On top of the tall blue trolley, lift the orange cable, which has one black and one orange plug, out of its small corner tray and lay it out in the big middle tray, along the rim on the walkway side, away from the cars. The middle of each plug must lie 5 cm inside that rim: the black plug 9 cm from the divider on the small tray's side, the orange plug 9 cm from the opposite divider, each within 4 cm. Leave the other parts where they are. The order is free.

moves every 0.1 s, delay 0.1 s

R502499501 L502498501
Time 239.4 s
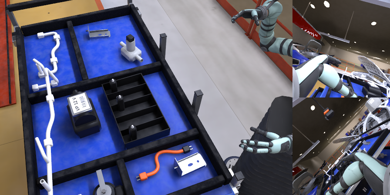C551 R611676498462494408407505537080t513490603i518589604m503590605e674746545 L581677356418524552557539573081t513510603i518411604m503411605e650734308

Lm500501500
Li498500500m500516499
R501498500 Li496500500m500537488
Li496500500m501548468
Li497500500m502537463
Lm501517472
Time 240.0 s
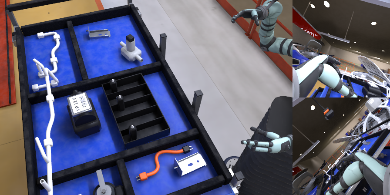C551 R610676498462494408407505537080t513490603i518589604m503590605e674746545 L581677356418524552557539573065t513510603i514411604m504454586e650734308

hold
Lm500502494
Lm500500496
L500499501
L497500502500501499500
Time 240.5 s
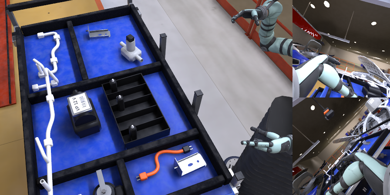C551 R610676498462494408407505537080t513490603i518589604m503590605e674746545 L581677356418524552557539573061t513511603i513411604m505464564e650734308

L493502504499502498500e491502503
L487505508499504496500e485503505
R501499501 L481508512498505494500e480502506
L477510515497506493500e477501508
L473512520496508492500e473501510
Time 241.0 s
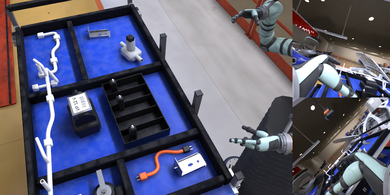C551 R611676498462494408407505538080t513490603i518589604m503590605e674746545 L572682361424532557565535567061t513511603i513411604m505463563e641735311

L470513526494509491500e469497512
L468515531492510490500e467494514
L467516535489511490500e466491516
L467517538487511490500e466487517
L469517539485510490500e466485518
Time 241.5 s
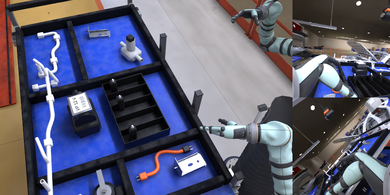C551 R610676498462494408407505538080t513490603i518589604m503590605e674746545 L555691377442553562581531549061t513511603i513411604m505463563e627732318

L471517537482510491500e467480521
L473516534480509492500e471477520
L474515529479507493500
L475513521478506494500e478471519
L477511512477504494500e482469517
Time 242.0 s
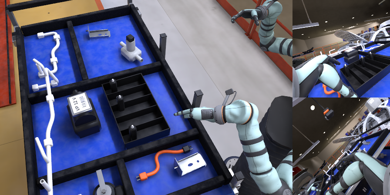C551 R610676498462494408407505538080t513490603i518589604m503590605e674746545 L539702394462581544592530524061t513511603i513411604m505463563e610720328

Re499500500 L479508502477502495500e487469514
L480505493478500495500e491469513
L481501485480498496500e495470510
L483498478482497496500e498474507
L486495474483496496500e500475506
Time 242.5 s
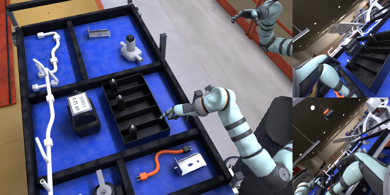C551 R610676498462494408407505538080t513490603i518589604m503590605e673746546 L527706390472596507596527512061t513511603i513411604m505463563e604703336

L490494471485495497500e502478504
L493493471487495497500e502484503
L495492473489495498500e503485502
L496493476491496498500e503488501
L498494480494497498500e502491501
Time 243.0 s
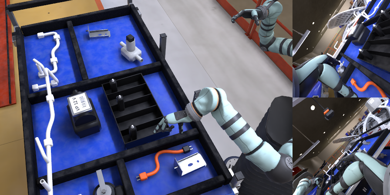C551 R610676498462494408407505537080t513490603i518589604m503590605e674746546 L522704374479596481596524514061t513511603i513411604m505463563e605692337

L500494487496497499500e502493501
L501496494
L502497498499500500500
L502498500
hold
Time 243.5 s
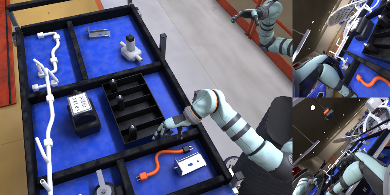C551 R610676498462494408407505537080t513490603i518589604m503590605e674746546 L521703369482595475596523515061t513511603i513411604m505463563e606689337

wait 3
L503497501
hold
L503497501
hold
hold
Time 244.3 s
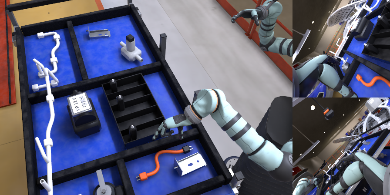C551 R610676498462494408407505537080t513490603i518589604m503590605e674746546 L521702369481595475596523515061t513511603i513411604m505463563e606689337

L498508500499499499500t500498500i500501500
L495518499498498498500t500493501i500507501
L494522499498498497500t500490499i499511496
L493523499498498497500t500488494i500515489
L493523500498498498500t500487487i500513487
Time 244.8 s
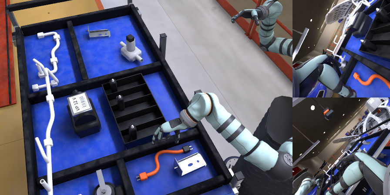C551 R610676498462494408407505537080t513490603i518589604m503590605e674746546 L519711369486595472597519517048t513502604i513421603m505463563e604691338

L494522500498498498500t500490488i501510491
L494522499498498497500t500490492i501510496
L494522499498498497500t501490497i501509499
L494522499498498498500t501491499i500505500
L495519500498498498500t500499499i500503499
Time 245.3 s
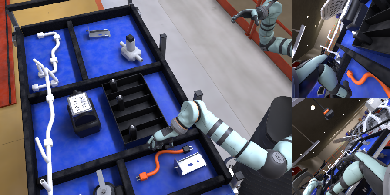C551 R610676498462494408407505537080t513490603i518589604m503590605e674746546 L514724368492595468597515521022t514486591i514439592m505463563e601695342

L498510500t500496498i501508497m501500498
L501502500t500500499i500501500m501500500
Lt500498500
Lt500499501m500500501
hold
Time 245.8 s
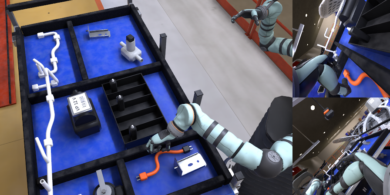C551 R610676498462494408407505537080t513490603i518589604m503590605e674746546 L513729368494594467597514522017t514482590i514441591m506463563e599698343

hold
L501511498
L500523495
L501527494
L501525495
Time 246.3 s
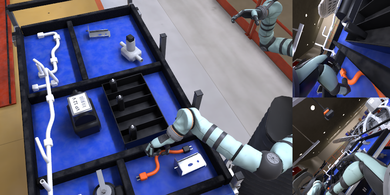C551 R610676498462494408407505537080t513490603i518589604m503590605e674746546 L513736366494594467597514522016t514481591i514441592m505463563e599699342

L501521496
L501517497
L502514498
L502510499e499501501
hold
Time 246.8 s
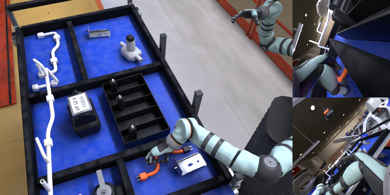C551 R610676498462494408407505537080t513490603i518589604m503590605e674746546 L513748364494594467597514522016t514481591i514441592m505463563e600703341

hold
L501499500
hold
Lt501497500i500503500
Lt501495500i501505500
hold
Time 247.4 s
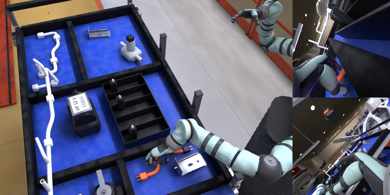C551 R611676498462494408407505537080t513490603i518589604m503590605e674746546 L513748364494594467597514522016t514480590i514441592m505463563e600703341

Li501505500
Li500505500
Lt500499500i500505500
Lt500498500i500505500
Lt501497500i501505500
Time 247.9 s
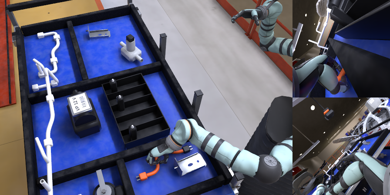C551 R611676498462494408407505537080t513490603i518589604m503590605e674746546 L513748364494594467597514522007t514476590i515449592m505463563e600703341

Lt501496500i501505500
Lt500498500
Lt501497499i501504498m500500499
Lt501494497i501507496m500500497
L502499499t501491496i501509494
L502494500i501509495m500500497
L503487500m500500497
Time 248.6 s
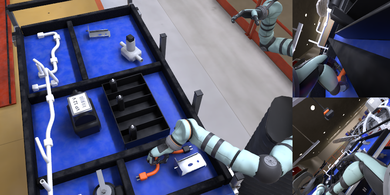C551 R610676498462494408407505537080t513490603i518589604m503590605e674746546 L513748364494594467597514522005t514475590i515451592m505463560e600703341

L504478500
L505472501m500500497
L508467501
L510464502m500500497
L511463504
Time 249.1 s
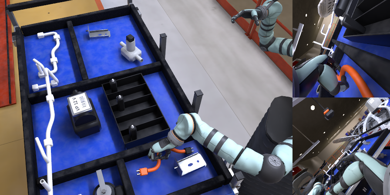C551 R610676498462494408407505537080t513490603i518589604m503590605e674746546 L514736364494594467597514522005t514474590i515451592m506463556e601699340

L512465504m500500498
L514468505m500499498
L516469506
L518471506
L519473507
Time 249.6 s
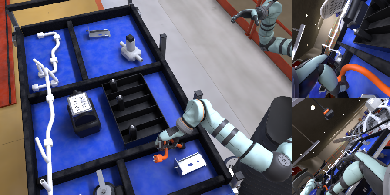C551 R610676498462494408407505537080t513490603i518589604m503590605e674746546 L521719366494594467597514521005t514474590i515451592m506462553e603693339

L518475507
L517475506
L514473506
L512471505
L509470505
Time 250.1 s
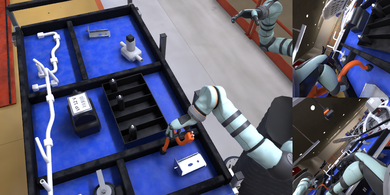C551 R610676498462494408407505537080t513490603i518589604m503590605e674746546 L529705369493594467597514522005t514474590i515451592m506462553e605688338

L507469504
L507472504
L506477503
L504485502
hold
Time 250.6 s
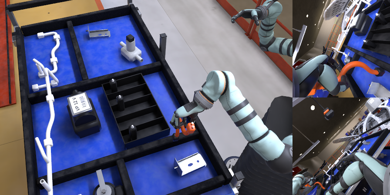C551 R610676498462494408407505537080t513490603i518589604m503590605e674746546 L532691371494594467597514522005t514474590i515451592m506462553e605684342

L502498500
hold
hold
hold
hold
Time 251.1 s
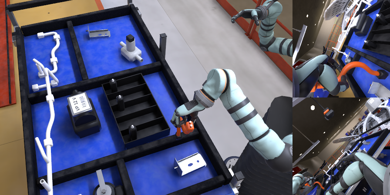C551 R610676498462494408407505537080t513490603i518589604m503590605e674746546 L532690371494594467597514522005t514474590i515451592m506462553e605683342

hold
hold
hold
hold
hold
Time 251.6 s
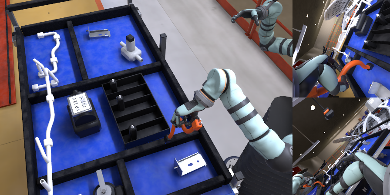C551 R610676498462494408407505537080t513490603i518589604m503590605e674746546 L533690371494594467597514522005t514474590i515451592m506462553e605683342

hold
hold
hold
hold
hold
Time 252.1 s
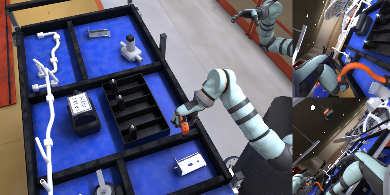C551 R610676498462494408407505537080t513490603i518589604m503590605e674746546 L533690371494594467597514522005t514474590i515451592m506462553e605683342

hold
hold
hold
hold
hold
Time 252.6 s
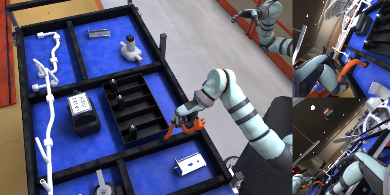C551 R610676498462494408407505537080t513490603i518589604m503590605e674746546 L533690371494594467597514522005t514474590i515451592m506462553e605683342

hold
hold
hold
hold
hold
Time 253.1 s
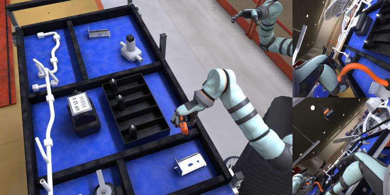C551 R610676498462494408407505537080t513490603i518589604m503590605e674746546 L533690371494594467597514522005t514474590i515451592m506462553e605683342

hold
hold
hold
hold
hold
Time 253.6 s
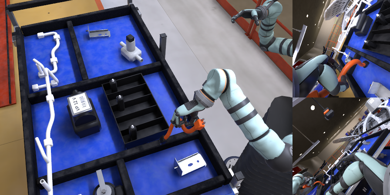C551 R610676498462494408407505537080t513490603i518589604m503590605e674746546 L533690371494594467597514522005t514474590i515451592m506462553e605683342

hold
hold
hold
hold
hold
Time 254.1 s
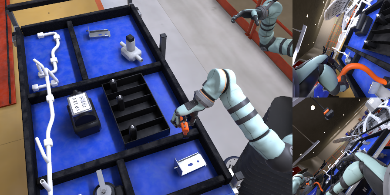C551 R610676498462494408407505537080t513490603i518589604m503590605e674746546 L533690371494594467597514522005t514474590i515451592m506462553e605683342

hold
hold
hold
hold
hold
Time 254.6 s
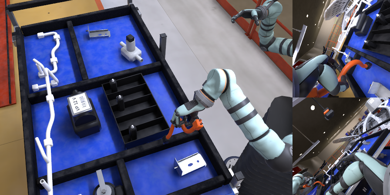C551 R610676498462494408407505537080t513490603i518589604m503590605e674746546 L533690371494594467597514522005t514474590i515451592m506462553e605683342

hold
hold
hold
hold
hold
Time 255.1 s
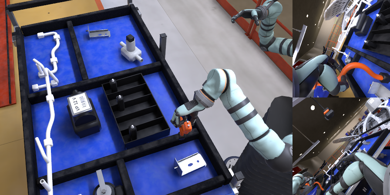C551 R610676498462494408407505537080t513490603i518589604m503590605e674746546 L533690371494594467597514522005t514474590i515451592m506462553e605683342

hold
hold
hold
hold
hold
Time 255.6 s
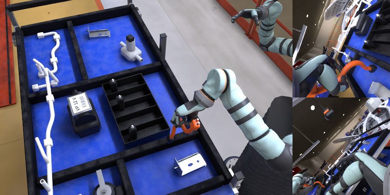C551 R610676498462494408407505537080t513490603i518589604m503590605e674746546 L533690371494594467597514522005t514474590i515451592m506462553e605683342

hold
hold
hold
hold
hold
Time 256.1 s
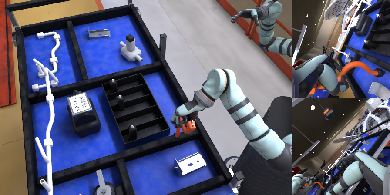C551 R610676498462494408407505537080t513490603i518589604m503590605e674746546 L533690371494594467597514522005t514474590i515451592m506462553e605683342

hold
hold
hold
hold
hold
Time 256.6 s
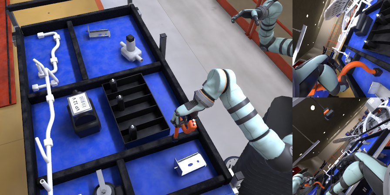C551 R610676498462494408407505537080t513490603i518589604m503590605e674746546 L533690371494594467597514522005t514474590i515451592m506462553e605683342

hold
hold
hold
hold
hold
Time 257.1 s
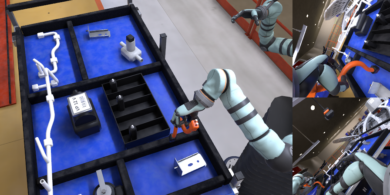C551 R610676498462494408407505537080t513490603i518589604m503590605e674746546 L533690371494594467597514522005t514474590i515451592m506462553e605683342

hold
hold
hold
hold
hold
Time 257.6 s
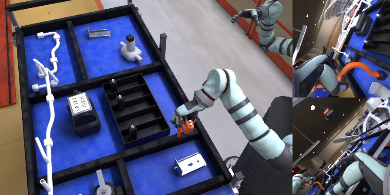C551 R610676498462494408407505537080t513490603i518589604m503590605e674746546 L533690371494594467597514522005t514474590i515451592m506462553e605683342

hold
hold
hold
hold
hold
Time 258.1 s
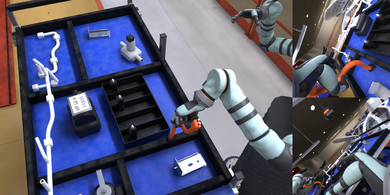C551 R610676498462494408407505537080t513490603i518589604m503590605e674746546 L533690371494594467597514522005t514474590i515451592m506462553e605683342

hold
hold
hold
hold
hold
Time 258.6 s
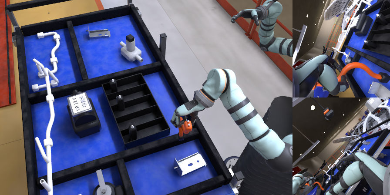C551 R610676498462494408407505537080t513490603i518589604m503590605e674746546 L533690371494594467597514522005t514474590i515451592m506462553e605683342

hold
hold
hold
hold
hold
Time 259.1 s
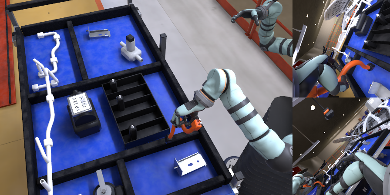C551 R610676498462494408407505537080t513490603i518589604m503590605e674746546 L533690371494594467597514522005t514474590i515451592m506462553e605683342

hold
hold
hold
hold
hold
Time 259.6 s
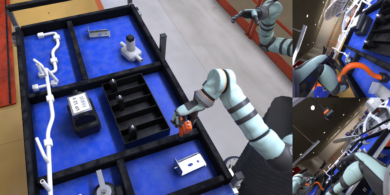C551 R610676498462494408407505537080t513490603i518589604m503590605e674746546 L533690371494594467597514522005t514474590i515451592m506462553e605683342

hold
hold
hold
hold
hold
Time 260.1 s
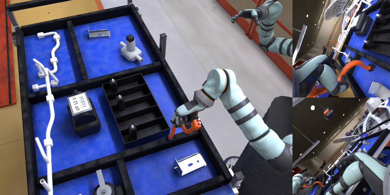C551 R610676498462494408407505537080t513490603i518589604m503590605e674746546 L533690371494594467597514522005t514474590i515451592m506462553e605683342

hold
hold
hold
hold
hold
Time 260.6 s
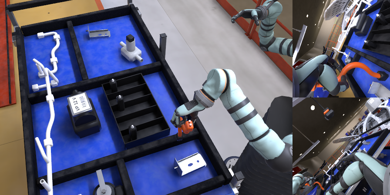C551 R610676498462494408407505537080t513490603i518589604m503590605e674746546 L533690371494594467597514522005t514474590i515451592m506462553e605683342

hold
hold
hold
hold
hold
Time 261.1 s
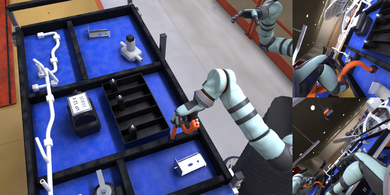C551 R610676498462494408407505537080t513490603i518589604m503590605e674746546 L533690371494594467597514522005t514474590i515451592m506462553e605683342

hold
hold
hold
hold
hold
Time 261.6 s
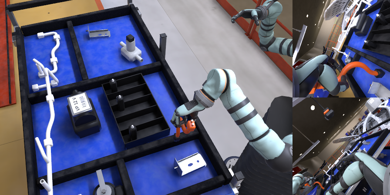C551 R610676498462494408407505537080t513490603i518589604m503590605e674746546 L533690371494594467597514522005t514474590i515451592m506462553e605683342

hold
hold
hold
hold
hold
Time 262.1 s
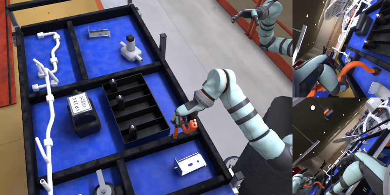C551 R610676498462494408407505537080t513490603i518589604m503590605e674746546 L533690371494594467597514522005t514474590i515451592m506462553e605683342

hold
hold
hold
hold
hold
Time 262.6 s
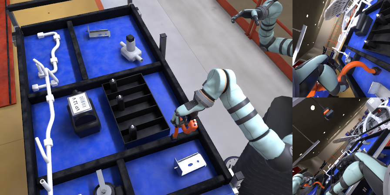C551 R610676498462494408407505537080t513490603i518589604m503590605e674746546 L533690371494594467597514522005t514474590i515451592m506462553e605683342

hold
hold
hold
hold
hold
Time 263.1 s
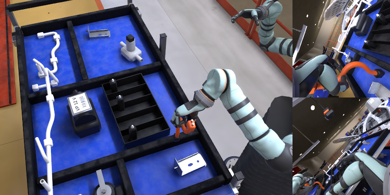C551 R610676498462494408407505537080t513490603i518589604m503590605e674746546 L533690371494594467597514522005t514474590i515451592m506462553e605683342

hold
hold
hold
hold
hold
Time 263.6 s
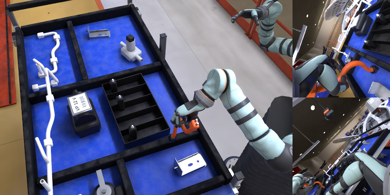C551 R610676498462494408407505537080t513490603i518589604m503590605e674746546 L533690371494594467597514522005t514474590i515451592m506462553e605683342

hold
hold
hold
hold
hold
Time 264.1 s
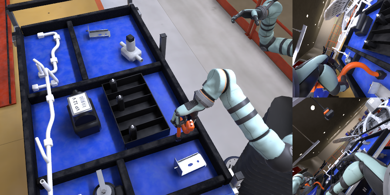C551 R610676498462494408407505537080t513490603i518589604m503590605e674746546 L533690371494594467597514522005t514474590i515451592m506462553e605683342

hold
hold
hold
L502498501500501500500
L501498506500504500500
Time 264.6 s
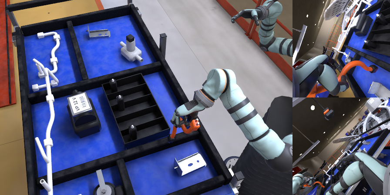C551 R610676498462494408407505537080t513490603i518589604m503590605e674746546 L533690371494594467597514522005t514474590i515451592m506462553e605683342

L499498512500509500500
L498498517501514500500
L498499519501517500500
L498499519501518500500
L498498519501519499500e499502500
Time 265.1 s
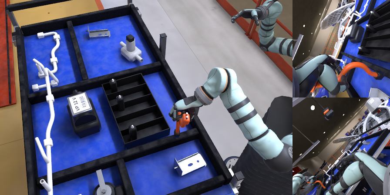C551 R610676498462494408407505537080t513490603i518589604m503590605e674746546 L531690378488594469599513502005t514474590i515451592m506462553e604685342

L498499519501519499500e499500501
L498499519501518500500e498503501
L498499518501518500500
L498499518501519499500
L498500519502519499500
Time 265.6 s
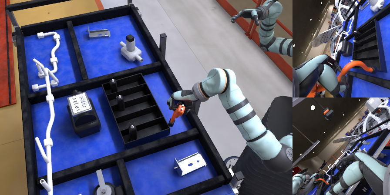C551 R610676498462494408407505537080t513490603i518589604m503590605e674746545 L528691389480595476594512468005t514474590i515451592m506462553e603686343

L497502518502518500500
L498506517501518500500
L499508515501519500500
L500511512501519500500
L500514508501518499500
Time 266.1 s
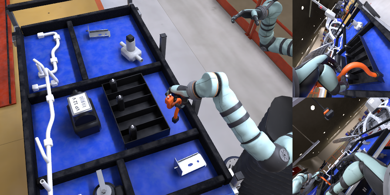C551 R610676498462494408407505537080t513490603i518589604m503590605e674746546 L526694399474596486576512437005t514474591i515451592m506462553e600690345

L501514505501518499500i502509495
L502515504501519500500
L502515503501519500500t501491496
L501515503501518499500
L501513505501518499500
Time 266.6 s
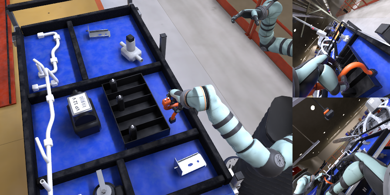C551 R610676498462494408407505537080t513490603i518589604m503590605e674746546 L525703402472596498549512414005t515474591i516452592m506462553e599696343

L501511509501519499500
L501508513501519499500
L501504517501518500500
L501502521500515500500
L501501523500512500500
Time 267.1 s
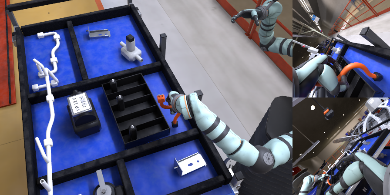C551 R610676498462494408407505538080t513490603i518589604m503590605e674746545 L525710408475596509516514402005t515474591i516452592m506462553e595702350

L500502524500508500500
L500502525500505500500
L500503527500503500500
L500505528
L500508529
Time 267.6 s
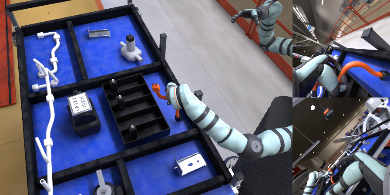C551 R610676498462494408407505538080t513490603i518589604m503590605e674746546 L524712422477597513502514401005t515474591i516452592m506462553e590702362

L500509529
L500511527
L501513526
L502516524
L502517522
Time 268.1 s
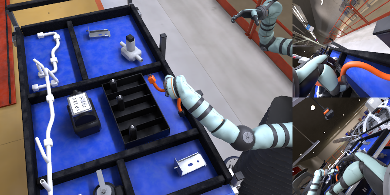C551 R610676498462494408407505537080t513490603i518589604m503590605e674746546 L523719437477597513502514401005t515475591i516452592m506462553e587706371

L502519519
L501521515
L501521511e499508506
L502521508
L502520505
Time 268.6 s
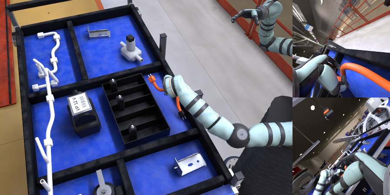C551 R610676498462494408407505537080t513490603i518589604m503590605e674746546 L523731447477597513502514401005t515475591i516452592m506462553e586711376

L502518503
L502517501
L502515500
L502513500
L501512499
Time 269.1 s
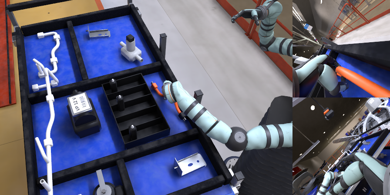C551 R611676498462494408407505537080t513490603i518589604m503590605e674746546 L523742449477596513502514401005t514474590i516452592m506462553e587717376

L500512499
L500510500
L501504500
hold
hold
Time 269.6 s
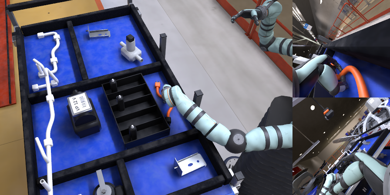C551 R610676498462494408407505537080t513490603i518589604m503590605e674746545 L523748449477596513502514401005t513474590i516451592m506462553e587720376

hold
hold
hold
L501498499
L501498499
hold
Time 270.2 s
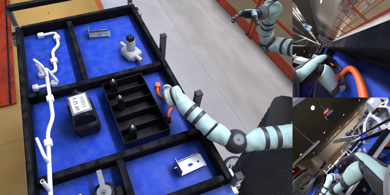C551 R610676498462494408407505537080t513490603i518589604m503590605e674746546 L523748449477596513502514401005t513474590i516451593m506462553e587720375

hold
L502497500500498498500
L502497500500495497500
L502497500500493496500
L502497500501492494500i501510495
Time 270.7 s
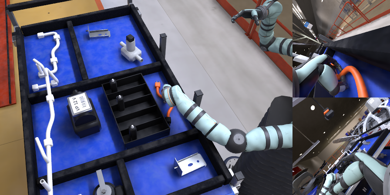C551 R610676498462494408407505537080t513490603i518589604m503590605e674746546 L523747449479597512506514401005t513474590i516451593m506462553e587719375

L503498500501491494500
L503499499501490494500
L502499499501492495500
L502499500501494496500
L502499500
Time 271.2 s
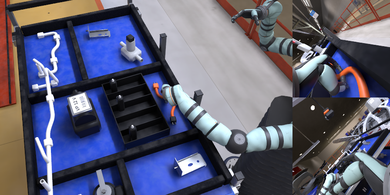C551 R610676498462494408407505537080t513490603i518589604m503590605e674746546 L524747449488599511523514404005t513474590i515451593m506462553e587718374

hold
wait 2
Lt502494498i501505496m500501502
Lt502501500i500496498m500500505
Lt501505500i499491499m500501509
Lt501506500i499490499
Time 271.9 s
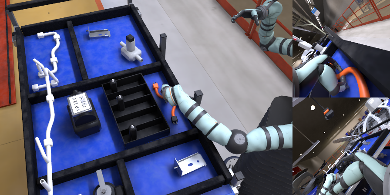C551 R610676498462494408407505537080t513490603i518589604m503590605e674746546 L524748449489599511526514404005t513474590i515450592m506463555e587718374

Lt501505500
hold
Lt500501500i500499500
L502497500
L502487500i500501500
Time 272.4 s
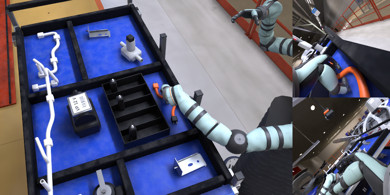C551 R611676498462494408407505537080t513490603i518589604m503590605e674746546 L524748449489599511526514404016t514480590i514441591m506463562e587718374

L502474499
L502460499
L503451498
L505448496
L507448494
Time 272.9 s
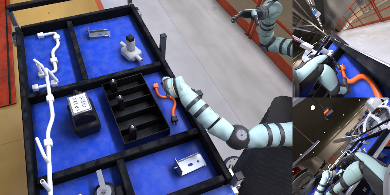C551 R610676498462494408407505537080t513490603i518589604m503590605e674746546 L524732449489599511526514404015t514480590i514442591m506463562e586710376

L508453493
L507461494
L505477496
hold
L501498500
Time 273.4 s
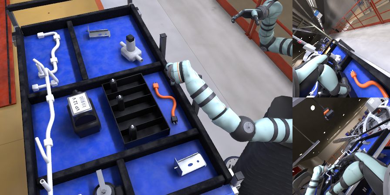C551 R611676498462494408407505537080t513490603i518589604m503590605e674746545 L527710446489599511526514404015t514480590i514442591m506463562e587699376

hold
hold
hold
hold
hold
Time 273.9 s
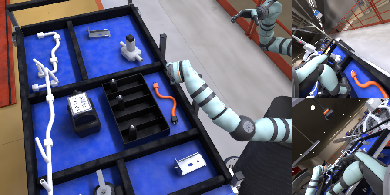C551 R610676498462494408407505537080t513490603i518589604m503590605e674746546 L527710446489599511526514404015t514480590i514442591m506463562e587699377

hold
hold
hold
hold
hold
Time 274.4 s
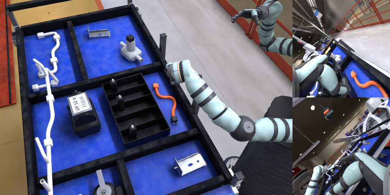C551 R611676498462494408407505537080t513490603i518589604m503590605e674746546 L527710446489599511526514404015t514480590i514442591m506463562e587699377

done
